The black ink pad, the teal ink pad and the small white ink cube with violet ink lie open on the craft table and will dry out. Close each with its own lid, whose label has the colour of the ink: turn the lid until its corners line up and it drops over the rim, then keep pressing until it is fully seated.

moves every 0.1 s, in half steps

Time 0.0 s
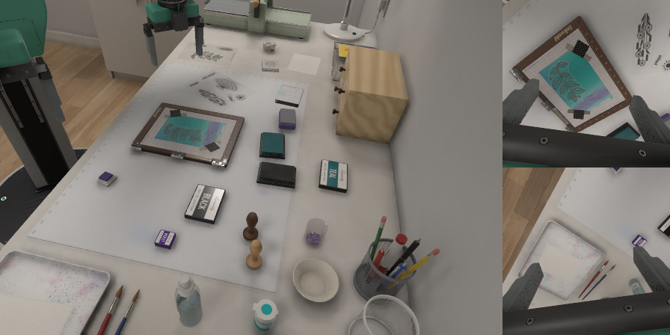C545 R417577348500600500584500554110e325536339 L457600452500600500584500554110e474561541

R497498500 L497498500
L503502480500494500500
R497498502 L511510450500486500500
L521520419500478500500
L526524395500470500500e533572381
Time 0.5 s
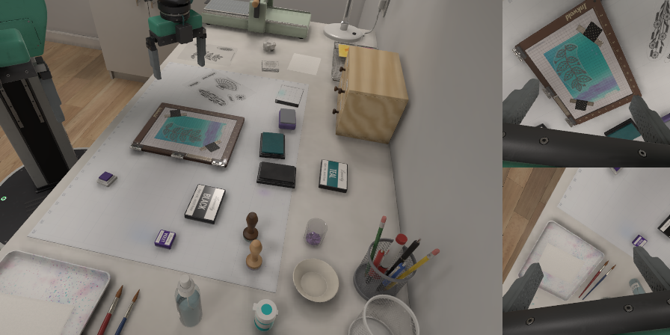C545 R417577348500600500584500554110e325536339 L461603439499600500576501565110e479572528

L527526387500468497500e527544380
R496498501 L527524387500468497500e520522387
L527524387499466498500e514506392
L529524383499466498500e508506394
L531524385498468497500e503500397
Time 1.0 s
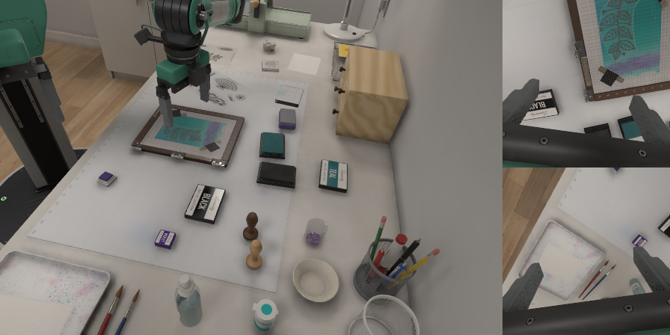C545 R417577348500600500584500554110e325536339 L469610411499600501555500584110e484578497

L529526383498466497500e496502395
L531526385499466498500e489510395
L531526385497466500500
L527522400498470497500
L520516422498478497500
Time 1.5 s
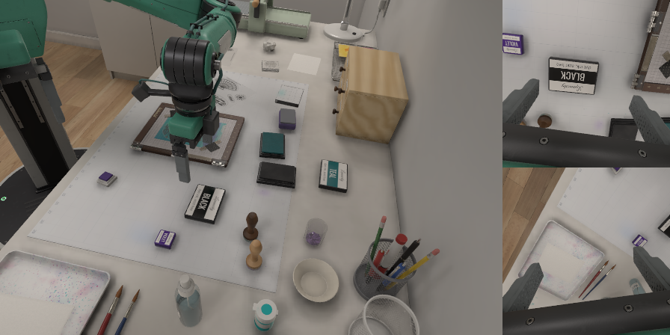C545 R417578348500600500584500554110e325536339 L478619378500600501525499597110e481580470

L511510450499486498500
hold
L502498499
L501496502497500500500
hold
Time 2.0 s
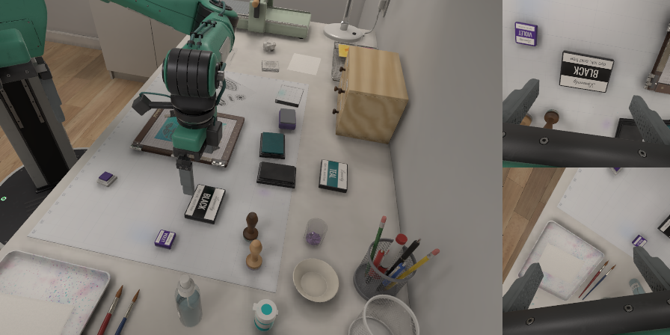C545 R417577348500600500584500554110e325536339 L480620374500600500521500598110e479581464

L502524499
L509564499
L512592499
L509600499499500498500e490536503
L502584499e490528500
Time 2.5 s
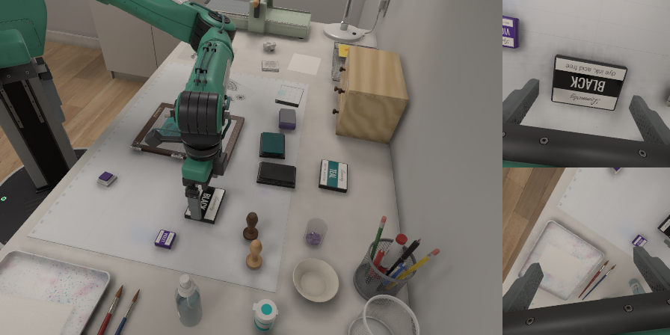C545 R417578348500600500584500554110e325536339 L482639373500600500521500598110e477588465

L499556498
L497528500
L496508501
hold
hold
hold
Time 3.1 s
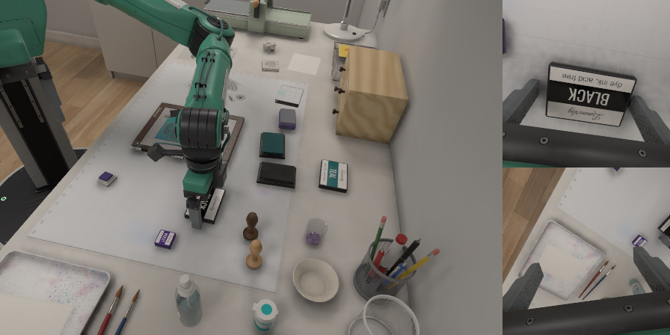C545 R417578348500600500584500554110e325536339 L482647373500600500521500598110e476591465

hold
hold
L496494501
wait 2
L498498501500500500460
L498498501500500500460
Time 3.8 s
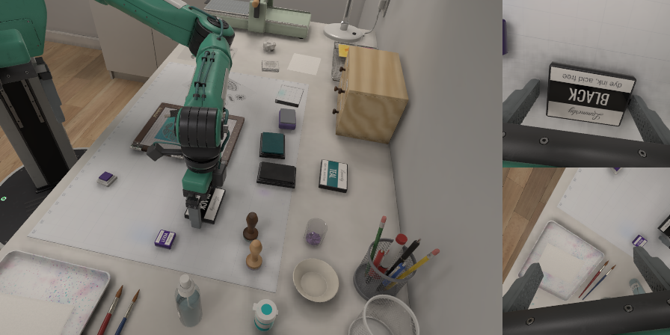C545 R417578348500600500584500554110e325536339 L482646373500600500521500598098e476591465

L498498501500500500460
L498496501500500500490
L498496501500500500490
L498476501500500500490
L497442502
L506412508499512498500
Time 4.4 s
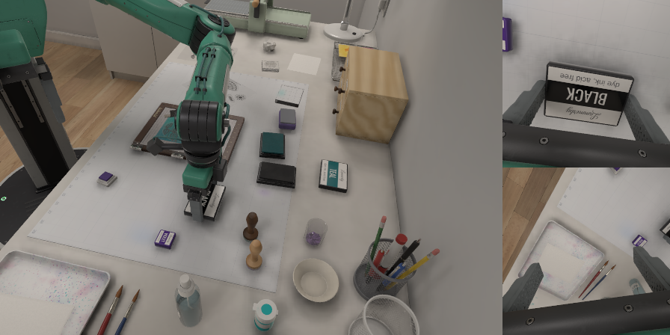C545 R417578348500600500584500554110e325536339 L482641373500600500521500598093e477589465

L522398516500532497500
L545418529501554494500
L568452540503572493500e518462532
L581480548501582492500e517470542
L584492548499582491500e515478548
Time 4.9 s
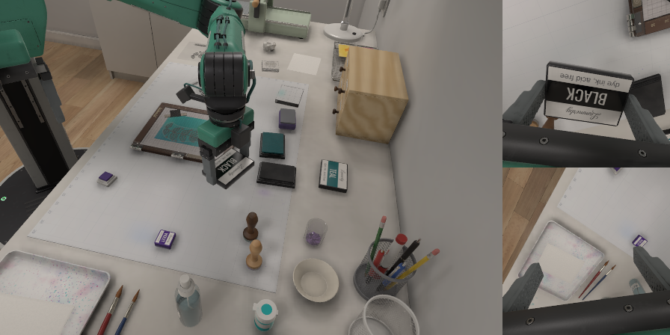C545 R417578348500600500584500554110e325536339 L497624382505600498569498573093e482578473

L581498548497582492500
L583500547497584492500
L580514546497584492500
L575534542495582493500
L554550530494564495500
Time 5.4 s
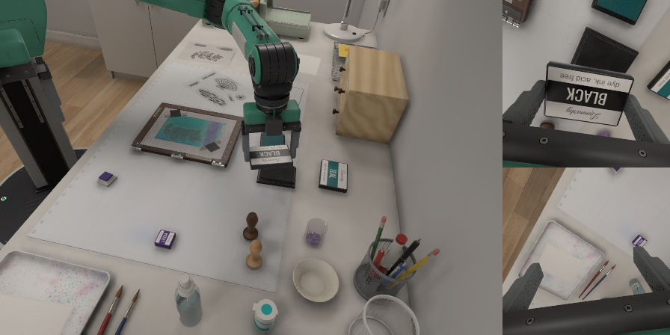C545 R417577348500600500584500554110e325536339 L519628395507599490600493504093e484577487

L528560515498536497500
L505546504499514498500
L497520500
hold
hold
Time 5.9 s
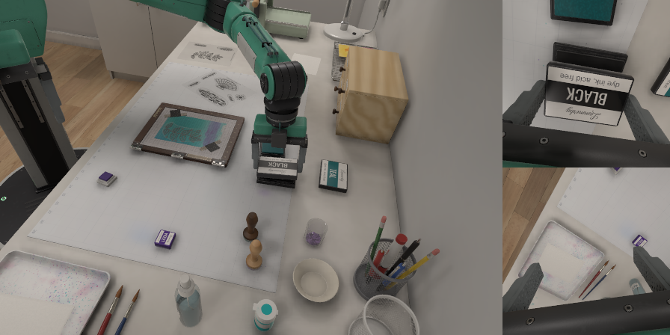C545 R417578348500600500584500554110e325536339 L523637397506599487599492487093e484580489

L497496502
L497500512
L498504521
L498506518500502500500
L498506511
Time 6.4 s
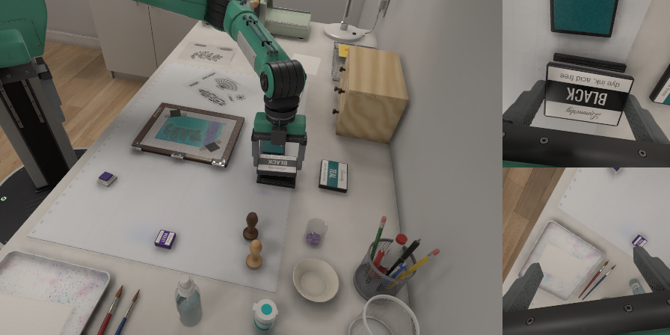C545 R417578348500600500584500554110e325536339 L523638400506599487599492487093e484580492

L498510504
L498512501
L497510500
L497504500
L500500497
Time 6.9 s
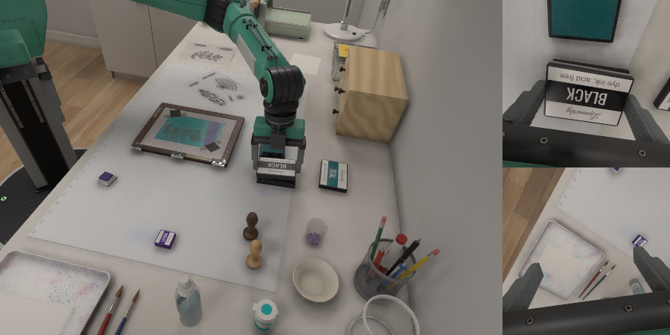C545 R417578348500600500584500554110e325536339 L523642400506599487599492487093e483581492

L504498492
L504500492507500503500
L501504494513500505500
L499506496516500508500e496496449
L498504497515500507500
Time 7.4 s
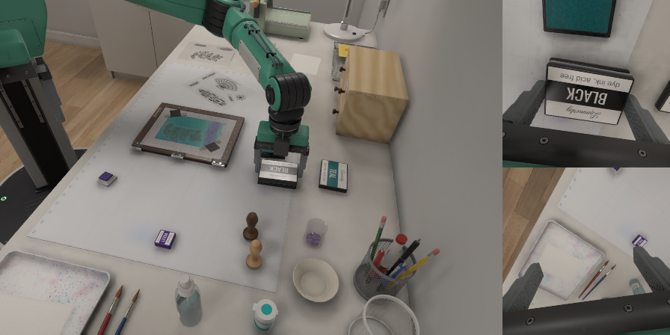C545 R417578348500600500584500554110e325536339 L524643399502600495599498486093e483581484

L497506500510500503500
L498512501
L498512501
L498510501
hold
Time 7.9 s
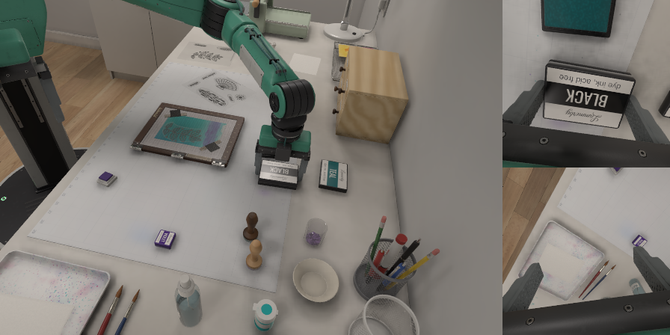C545 R417577348500600500584500554110e325536339 L524645398500600499599500486093e482582480

L498506501
L497490500
L497474500
L497474500
hold
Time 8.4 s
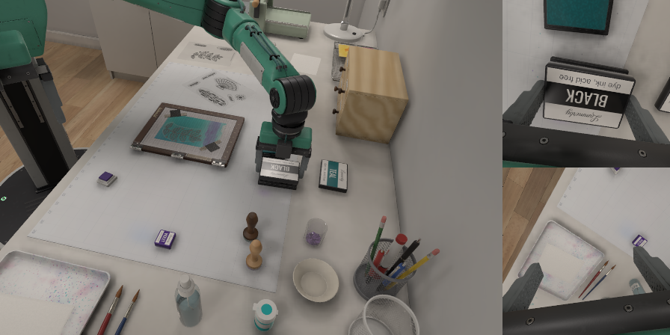C545 R417578348500600500584500554110e325536339 L524643398500600499599500486093e483580481

hold
hold
L497506500
L497514500
hold
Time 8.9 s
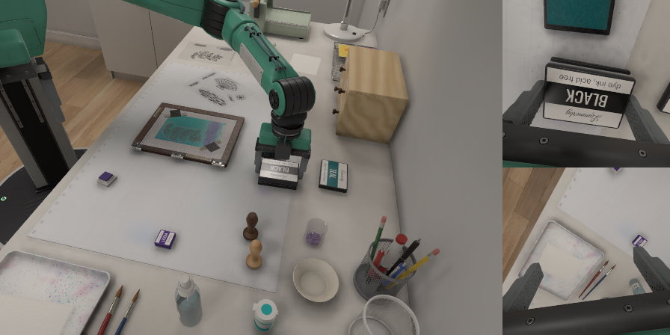C545 R417578348500600500584500554110e325536339 L524644398500600499599500486093e482581480

L497500502500500500510
L497498502500500500509
hold
hold
L498496501
L498492501
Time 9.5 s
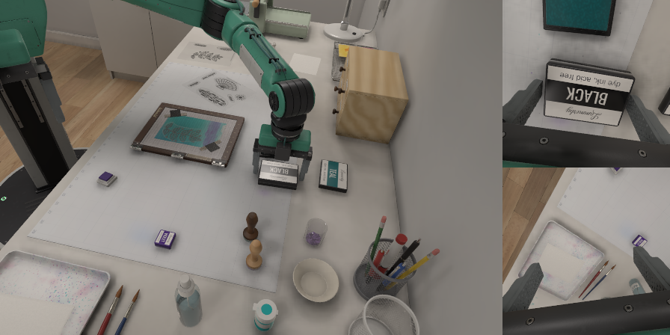C545 R417578348500600500584500554110e325536339 L524644398500600499599500486102e482581481

L498490501
hold
hold
L497496500502500499460
L497496500502500499460
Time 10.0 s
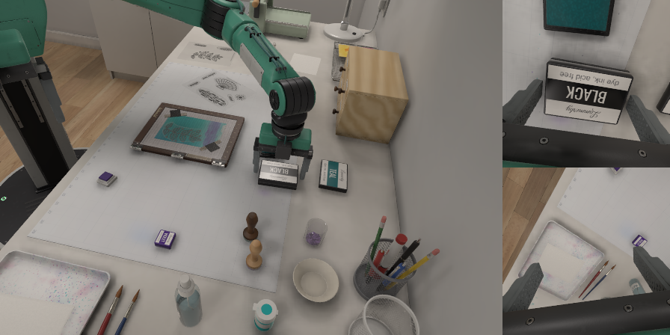C545 R417578348500600500584500554110e325536339 L524644398500600500599500486102e482581480

L496498501500500500460
L497498502500500500490
L498498501500500500490
L498498501500500500490
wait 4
L497494500
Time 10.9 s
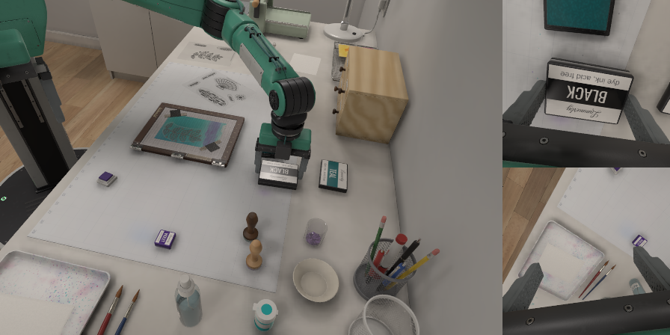C545 R417578348500600500584500554110e325536339 L524644398500600500599500486093e482581480

L497490500
L497480500
L497470500496500498500
L495468496485500493500
L494474492477500489500
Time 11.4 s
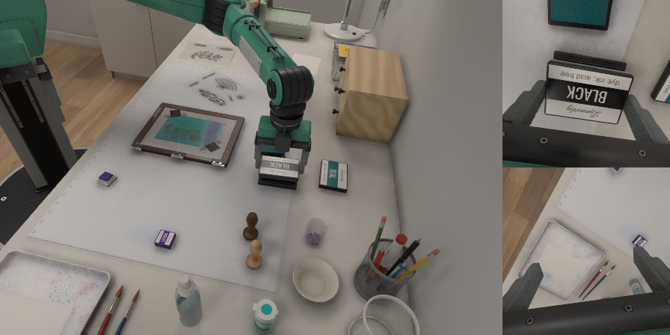C545 R417578348500600500584500554110e325536339 L524638397504600493599496486093e483580483

L495484496484500492500
L496492498
hold
hold
L497500507
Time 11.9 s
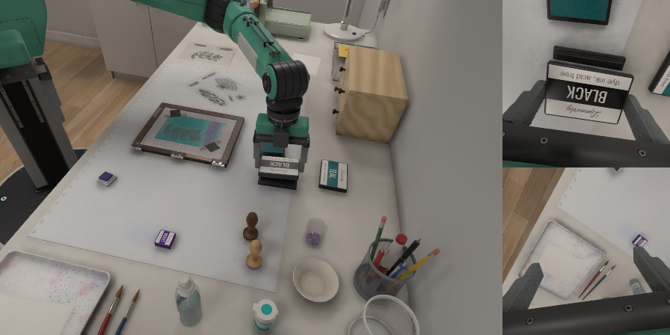C545 R417578348500600500584500554110e325536339 L524637397506599488599492486093e483580487

L497504512499500498500
L497508512
L499510508
L497512502
L497512500
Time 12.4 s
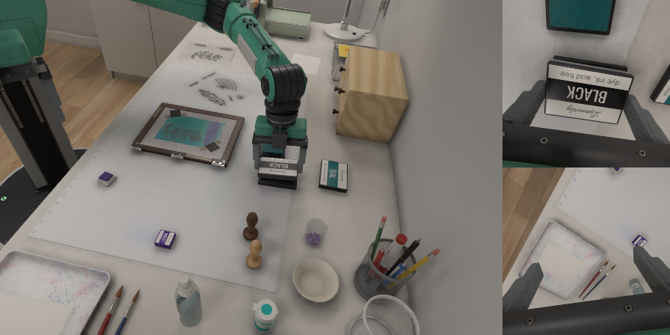C545 R417577348500600500584500554110e325536339 L524640399507599488599492487093e483581490

L498508501
L498504501e501496492
L502502496
L504498492
L504500492505500504500
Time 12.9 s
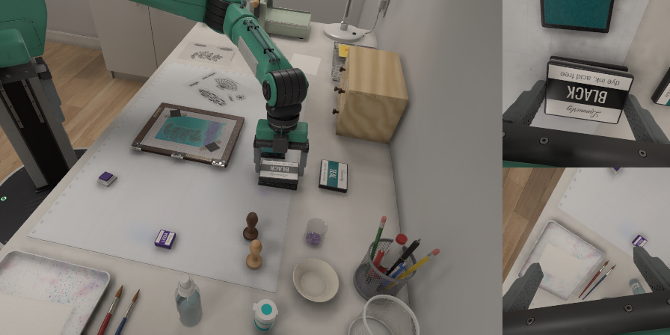C545 R417577348500600500584500554110e325536339 L524642398506599489599492486093e483580488

L501504494512500506500
L499506496515500507500
L499506498515500507500
L499508498511500505500
L497516500
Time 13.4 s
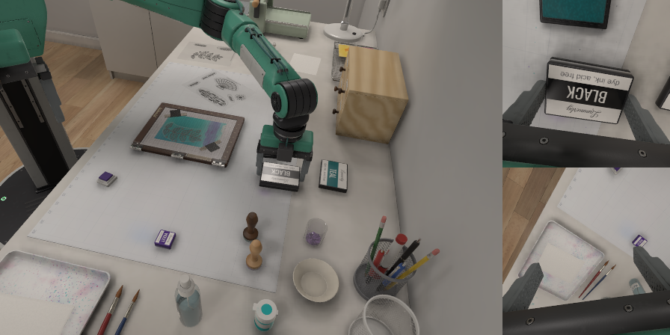C545 R417577348500600500584500554110e325536339 L525644397500600500599500486093e482581478

L497520502
L498524501
hold
hold
hold
hold
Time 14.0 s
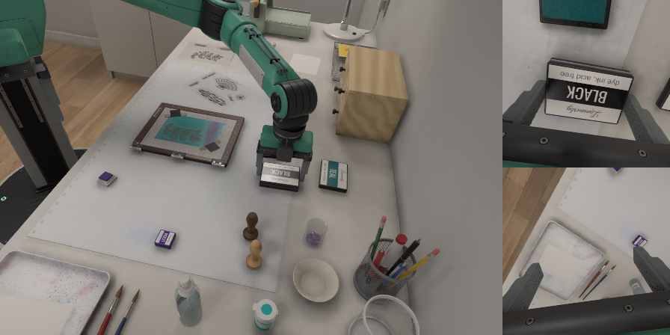C545 R416577348500600500584500554110e325536339 L525644397500600499599500486093e482581478

L497504500
L497484500
L497480500
hold
hold
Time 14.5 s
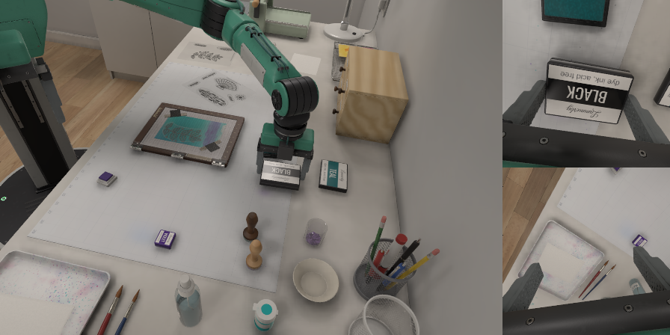C545 R417578348500600500584500554110e325536339 L525642396500600500599500486093e482580478

hold
hold
hold
hold
L496506501
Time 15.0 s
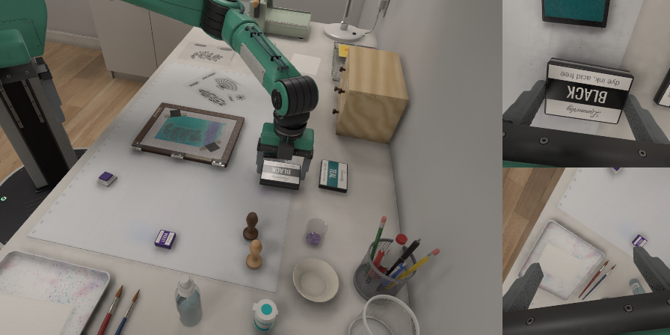C545 R417577348500600500584500554110e325536339 L525642396500600500599500486093e482580478

L496514501
L498510501
L498500501500500500511
hold
hold
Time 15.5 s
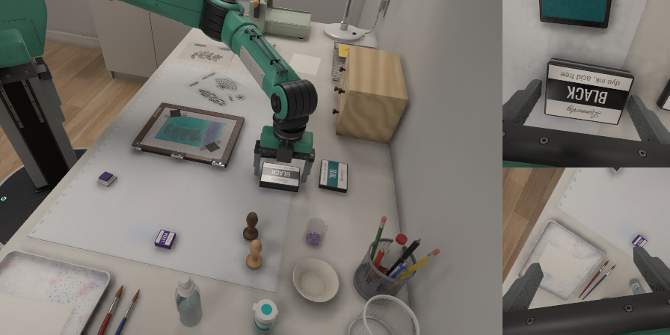C545 R417577348500600500584500554110e325536339 L525644396500600500599500486104e482581478

hold
L497492500
L497464502
L500434503499496498500
L508420504494474499500
L518426504493452500506
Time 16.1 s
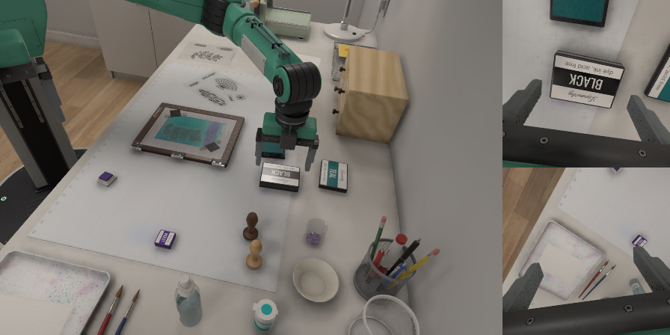C545 R417578348500600500584500554110e325536339 L525635396500600499599500490104e483577480

L530446508490436500500e503482505
L537468508489430498500e502488506
L541482510488428497500e502494506
L544488510489426495500
L545494512490426493500
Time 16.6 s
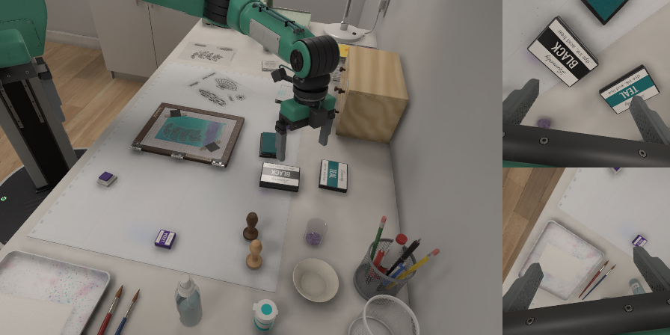C545 R417577348500600500584500554110e325536339 L537624399507599490582500557110e484574482

L545498512491426491500
L547498513493428490500
L544498513493428490500
L535496512496440491500
L527496510497456492500
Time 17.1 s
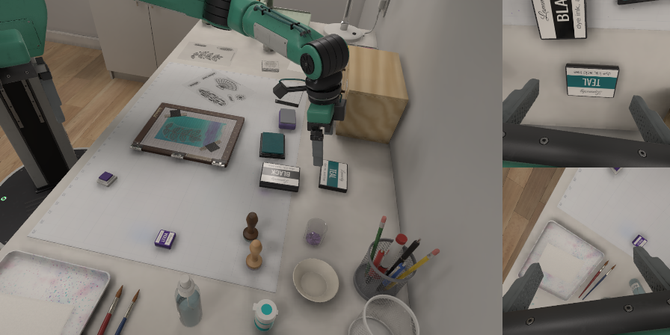C545 R417578348500600500584500554110e325536339 L550625402521597493530500595110e484575481

L513496505499476496500
hold
hold
L496496501499500498500
hold
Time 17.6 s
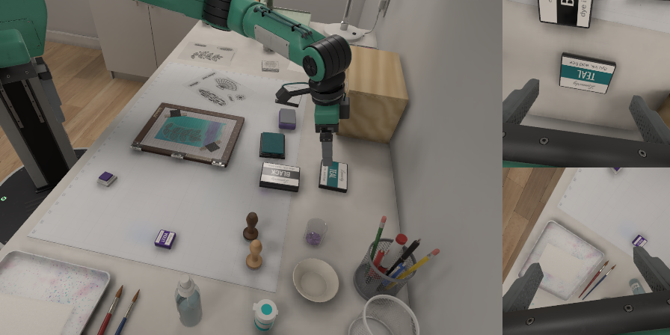C545 R417578348500600500584500554110e325536339 L552624403524597495519500598110e484575480

L497498502
L501504502
L513532498500502500500e497502475
L527562493e490516455
L530578493500502500500e486528446
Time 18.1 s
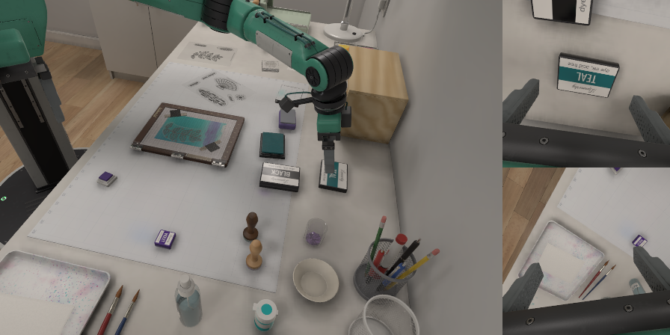C545 R417577348500600500584500554110e325536339 L555632402524597495520500598110e483576477

L524582495e483530446
L515560497
L506534498
L503516500
L498502501
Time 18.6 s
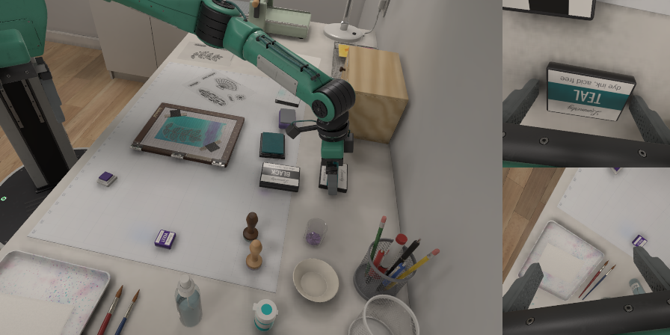C545 R417577348500600500584500554110e325536339 L560647402524597495521500598110e480581468

hold
hold
L496496501500500500460
L496496501500500500460
L497496500500500500460
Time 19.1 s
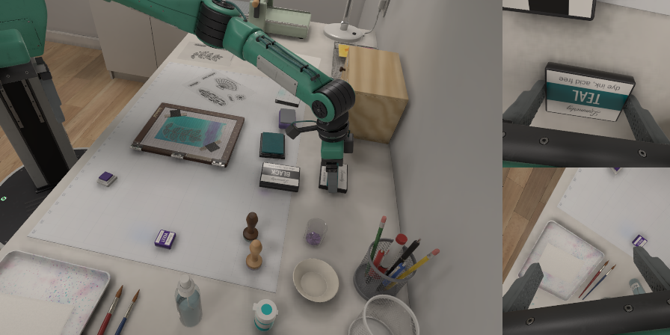C545 R417578348500600500584500554110e325536339 L559647402524597495521500598093e480582469

L498496501500500500490
L497490502500500500490
L497460502500500500490
L493426505
L477402516499498498500
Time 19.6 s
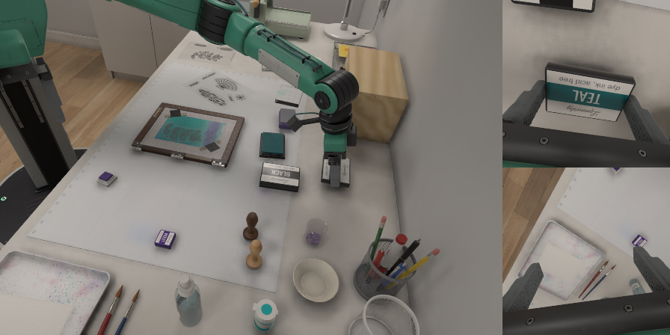C545 R417578348500600500584500554110e325536339 L559639402523597495521500598093e481579470

L459400529498494497500
L437432545495492496500e516482604
L414468562494490495500
L401492571494488495500
L395500573494488495500
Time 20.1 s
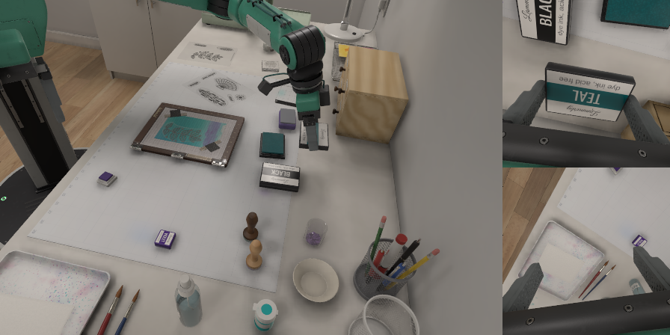C545 R417578348500600500584500554110e325536339 L544624412529595493514503599093e484575501

L397520569494488495500
L407544562494488495500
L435562544496492498500
L468566520498496501500
L489546505
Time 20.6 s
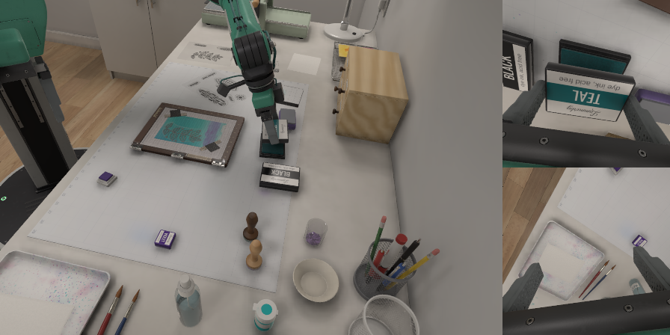C545 R417577348500600500584500554110e325536339 L522635427534594491506508600093e481574521

L496518501
hold
hold
L497500502499502498500
L497502502499504498500
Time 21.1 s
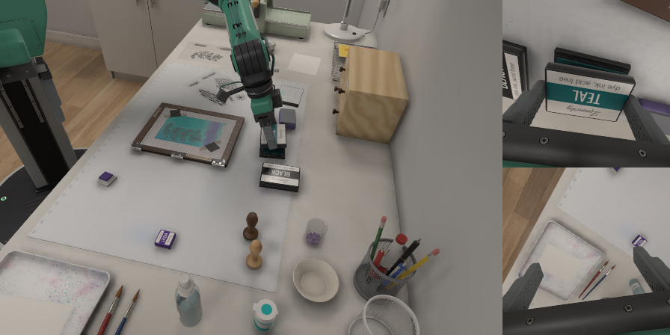C545 R417577348500600500584500554110e325536339 L521638427534593490506508600093e481575521

L497502502
L497504502
L496508501
L497510500
L497508500
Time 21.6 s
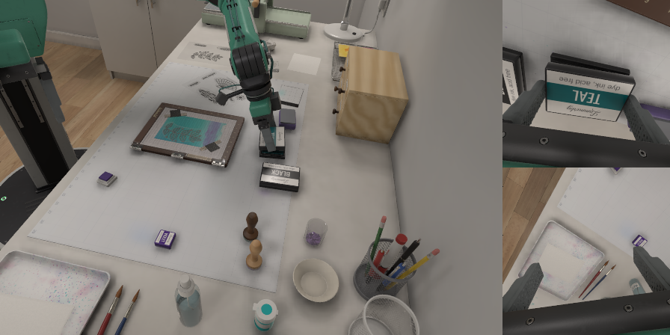C545 R417578348500600500584500554110e325536339 L521640427534593490507508599093e481575522

L500504500
L502500496
L504500492e504500485
L504502492503500505500
L502502496508500511500
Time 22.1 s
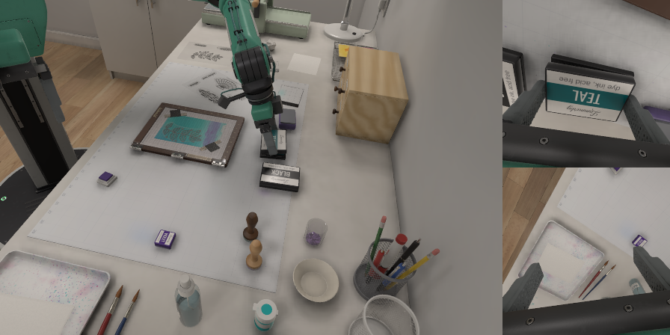C545 R417577348500600500584500554110e325536339 L522641426533594491507507599093e481576519

L500506497512500513500
L500506497511500512500
L497510500506500508500
L496512501
L497516502
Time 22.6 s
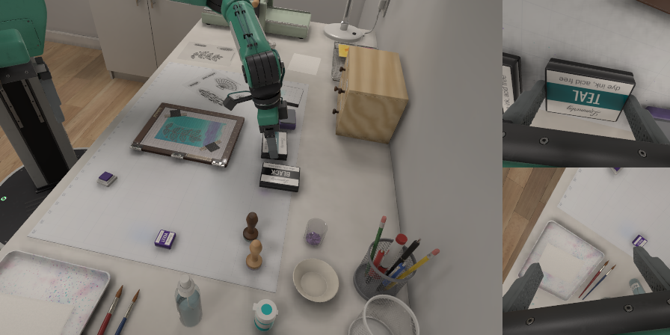C545 R417577348500600500584500554110e325536339 L523643426524597498506501600093e482577514

L497520502
hold
L497516500
L498500501
L498484501
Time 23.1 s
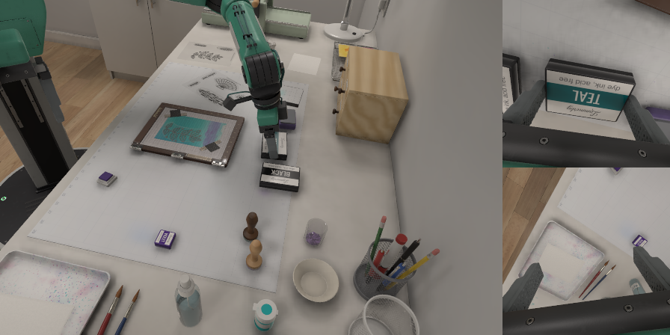C545 R417578348500600500584500554110e325536339 L523643426524597498507501600093e482578514

L498482501500500500500
hold
L497492502
L498494501
hold
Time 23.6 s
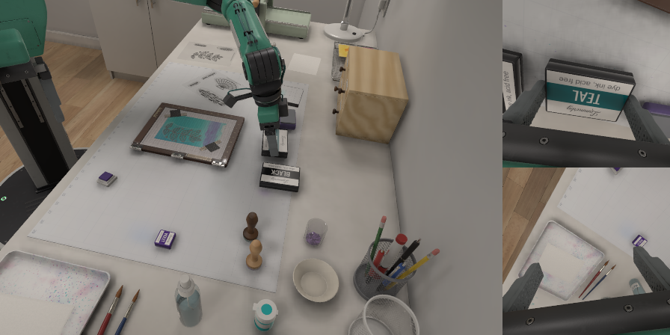C545 R417577348500600500584500554110e325536339 L523641426524597498507501600093e482577514

hold
R467498482 L497504500
R436498462 L497510500
R410498444 L497506500
R403498439 L497500500500500500511
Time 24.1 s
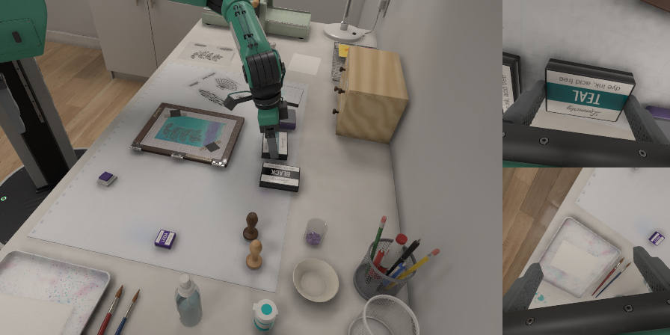C545 R403577339501600500584499554110e313537334 L523643426524597498507500600094e482578514

R413498447
R435498461
R464498481
R489498495 L498494501
L498464501
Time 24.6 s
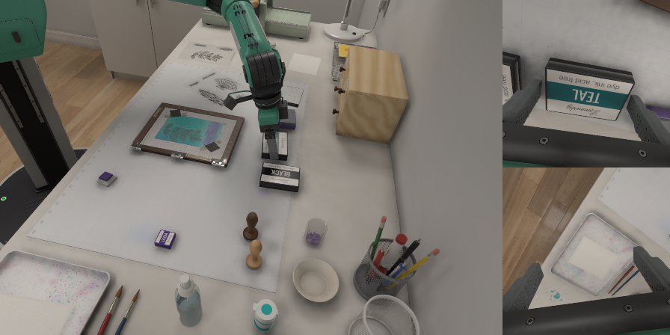C545 R392577332500600500584500554110e300539330 L523642426524597498507500600104e482578514

L494432499
L478414479500502503500
L460416455501504504460
L442444429502504506460e511498433
R497500500 L427476412503504508460
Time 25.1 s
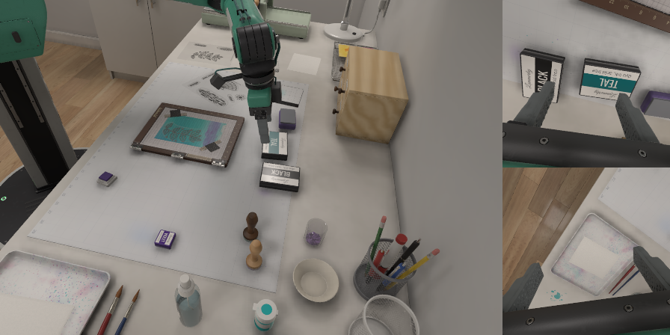C545 R392577332500600500584500554110e300539330 L515625416521598497509501600075e484575507

L423492405501506509477
L421496404500506507500
L423498405500504507500
R497498502 L421498404501504509500e488512398
L423496405501506509500e484508398
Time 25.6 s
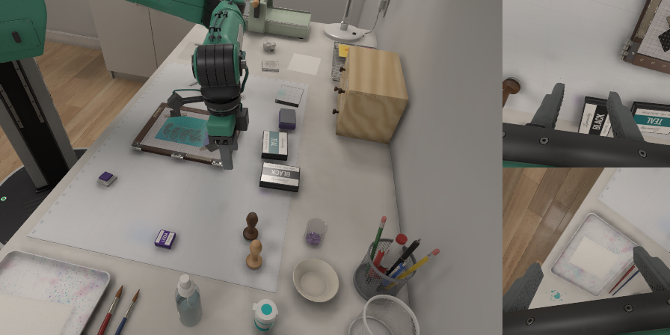C545 R392577332500600500584500554110e300538330 L493625387511599498514500599052e483579481

L421496407500506507500e478508397
L421498407500506507500e471512398
L423498405501504509500e464508395
L423498405501504509500e459502394
L426496410502506506500e455498402
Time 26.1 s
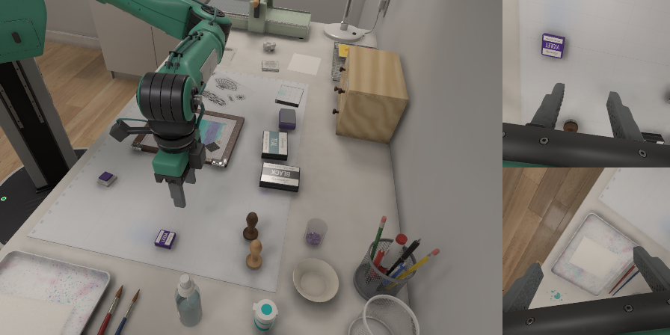C545 R392578332500600500584500554110e300539330 L472625360503600500518500598052e475581454

L436498425501504504500
L453498445501502504500
L475498471500502503500
hold
hold
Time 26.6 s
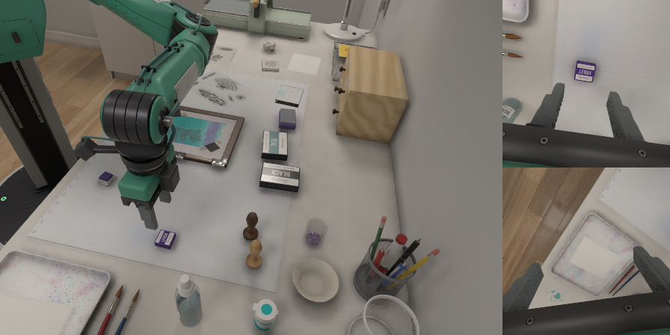C545 R391578332500600500584500554110e300538330 L464625349500600500520500598052e468580441

hold
hold
hold
R497498502
L500498503
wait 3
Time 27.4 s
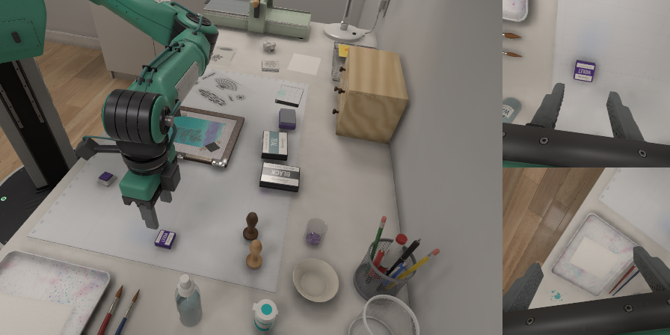C545 R391577332500600500584500554110e300538330 L464625350500600500520500598052e468580441

L499532498
L499566496
R498498501 L499584496
L499582498498500501500
L497562500e490524497
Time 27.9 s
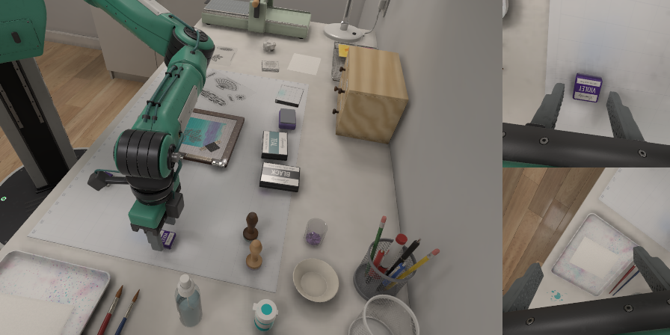C545 R391577332500600500584500554110e300538330 L464644349500600500520500598052e466588441

L498538501
L498514501
hold
hold
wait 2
L498498501500500500460
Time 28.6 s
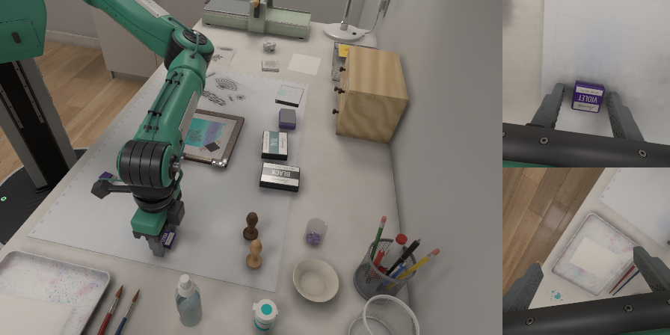C545 R391577332500600500584500554110e300539330 L464647349500600500520500598052e465590441

L498498501500500500460
L498498501500500500460
L500496503500500500490
L500480503500500500490
L500448503499500498490
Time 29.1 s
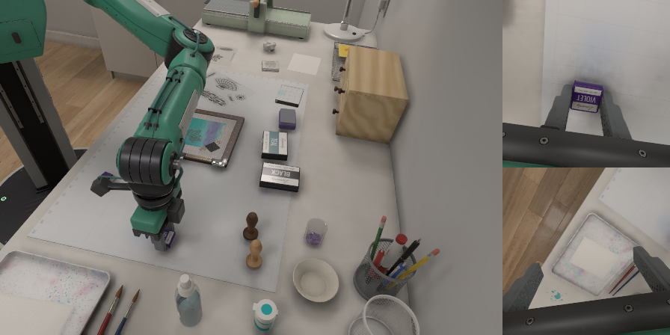C545 R391577332500600500584500554110e300539330 L464646349500600500520500598033e466589441

L493420507
L481400518499504498500
L464412538496506498500e525468524
L442444564495510496500e529490548
L428476581494512495500e527514559
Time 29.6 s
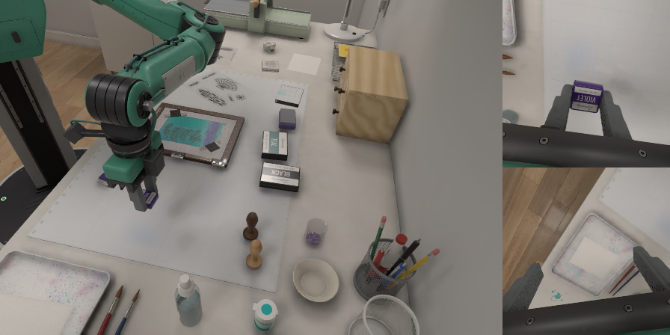C545 R391577332500600500584500554110e300538330 L455624359503600495526504596033e472583448

L420496587493510497500e523522560
L418504585493510497500e520518555
L418504585493512497500
L422518583493512497500
L428542574493510497500
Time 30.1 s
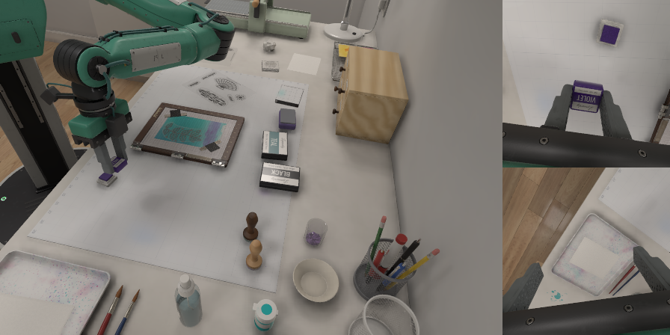C545 R391577332500600500584500554110e300539330 L433626381506599487536510593033e477588463

L445560554494508499500
L473564527497504500500
L491550509500502500500
L497524502
hold
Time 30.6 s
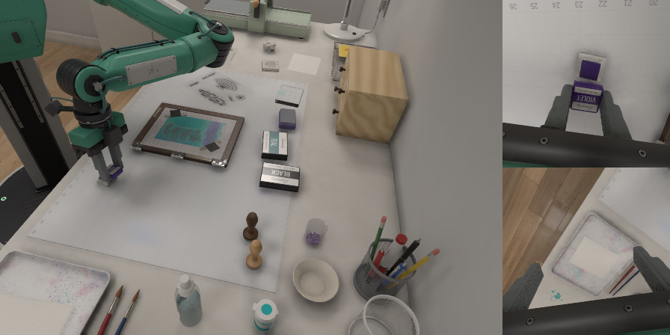C545 R391577332500600500584500554110e300539330 L428638387506599485539511591033e476595469

hold
hold
L483502507499500498500
L468506513
L469508512
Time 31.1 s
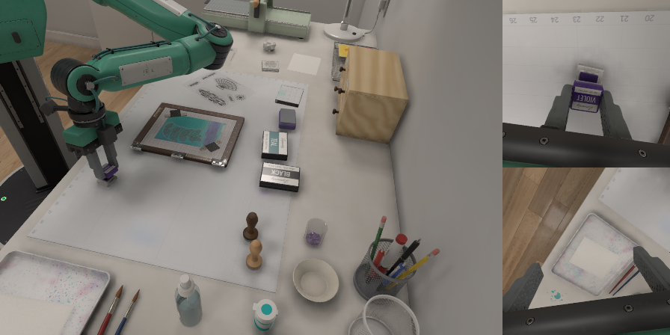C545 R391577332500600500584500554110e300539330 L423639388506599485539512591033e475596468

L483510507
L492512503e499500498
L497514500
L500510500
L498506501
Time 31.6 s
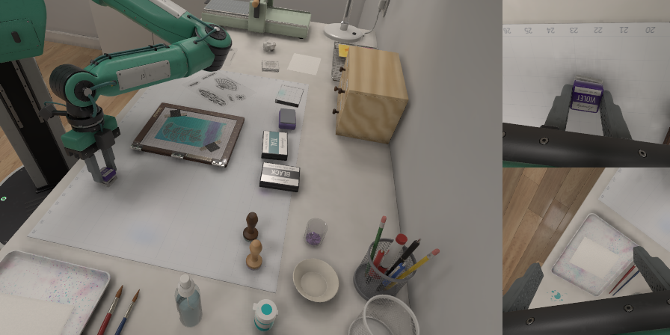C545 R391577332500600500584500554110e300538330 L422643389506599485539511591033e475597468

L499500498
L501500494
L501500494507500503500
L500502497516500506500
L500502497520500508500
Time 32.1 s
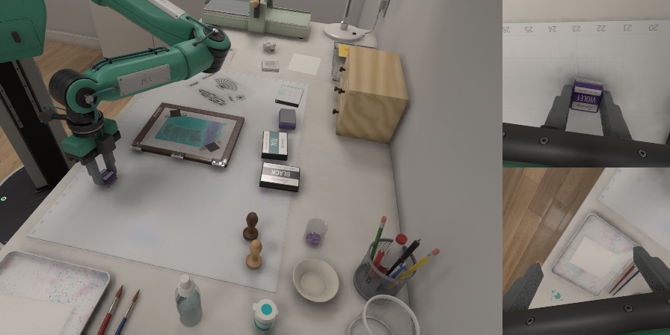C545 R391577332500600500584500554110e300538330 L423644387503600493539505592033e474597466

L499502498517500507500
L498508501511500505500
L498514501
L500518503
L500520503
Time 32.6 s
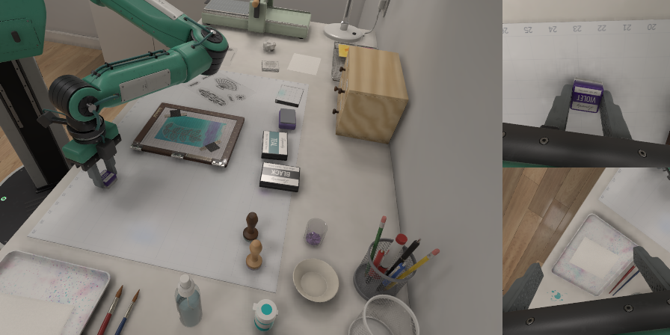C545 R391577332500600500584500554110e300538330 L423644387500600499539501592033e473598463

hold
L500518503
L501502502
L501486502
L501482502
hold
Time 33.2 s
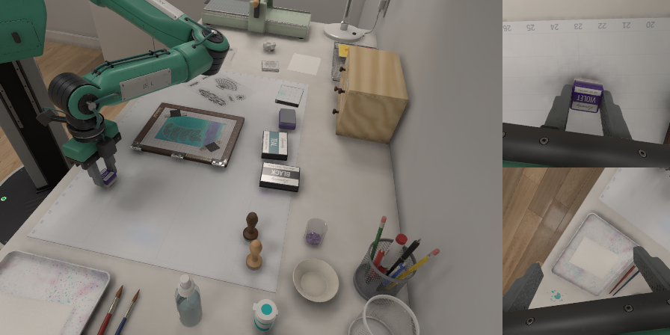C545 R391578332500600500584500554110e300539330 L423643387500600499539501592033e473597463

hold
hold
L500508500
L500514500
L498510501
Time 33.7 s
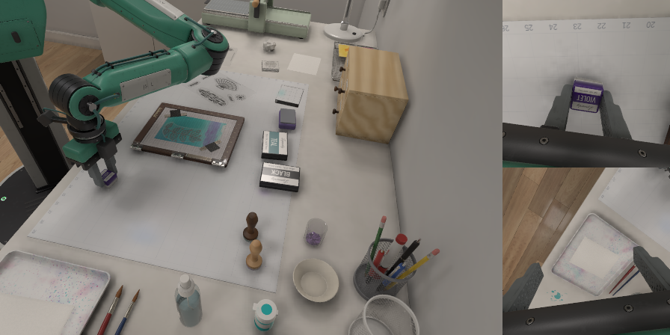C545 R391577332500600500584500554110e300538330 L423644387500600499539500592033e473598463

L498502501500500500511
hold
hold
hold
L498492501
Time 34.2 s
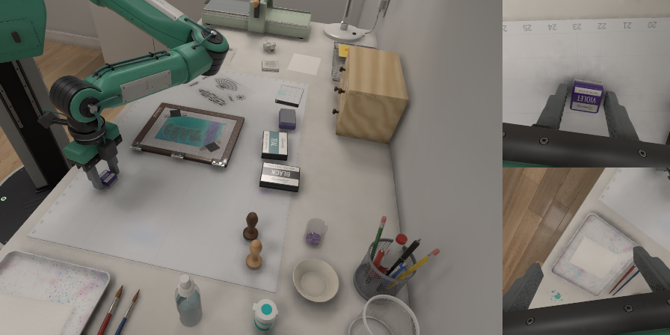C545 R391577332500600500584500554110e300538330 L423645387500600500539500592044e473598463

L498466501
L498436501
L498410504e514446482
L500396503e522414479
L500406503e520410483
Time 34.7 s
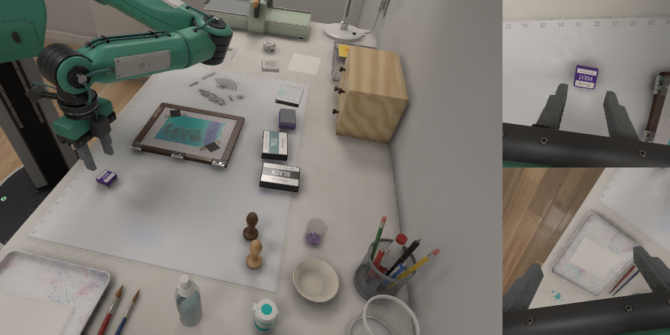C545 R391577332500600500584500554110e300539330 L423627387500600499539501592044e476586460

L498430504e511434487
L497460502e504468492
L498486501
hold
hold
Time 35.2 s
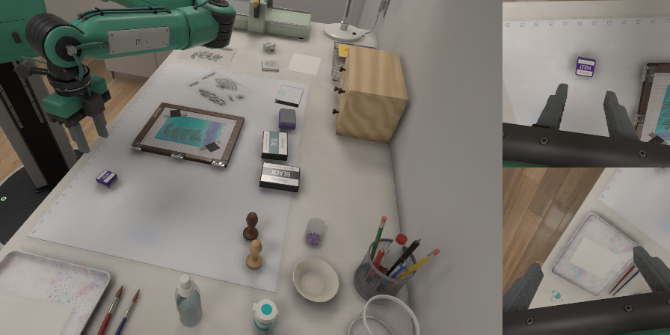C545 R391577332500600500584500554110e300539330 L423617387500600499539501592044e478577459

hold
hold
hold
hold
hold
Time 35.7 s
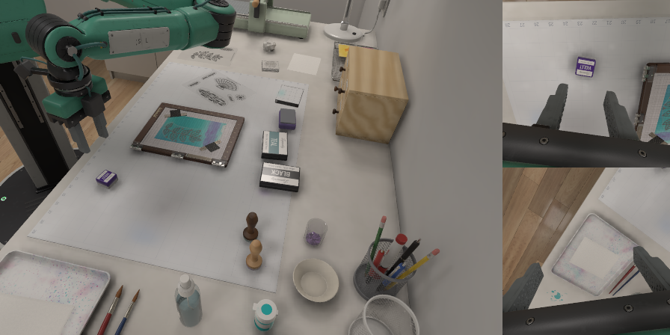C545 R391577332500600500584500554110e300539330 L423617387500600499539501592044e478577459

hold
hold
hold
hold
hold
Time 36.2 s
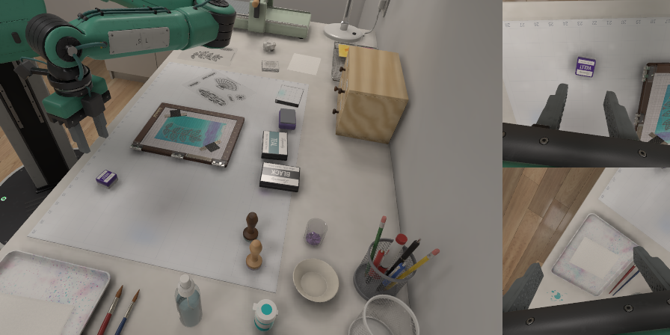C545 R391577332500600500584500554110e300539330 L423617387500600499539501592044e478577459

done
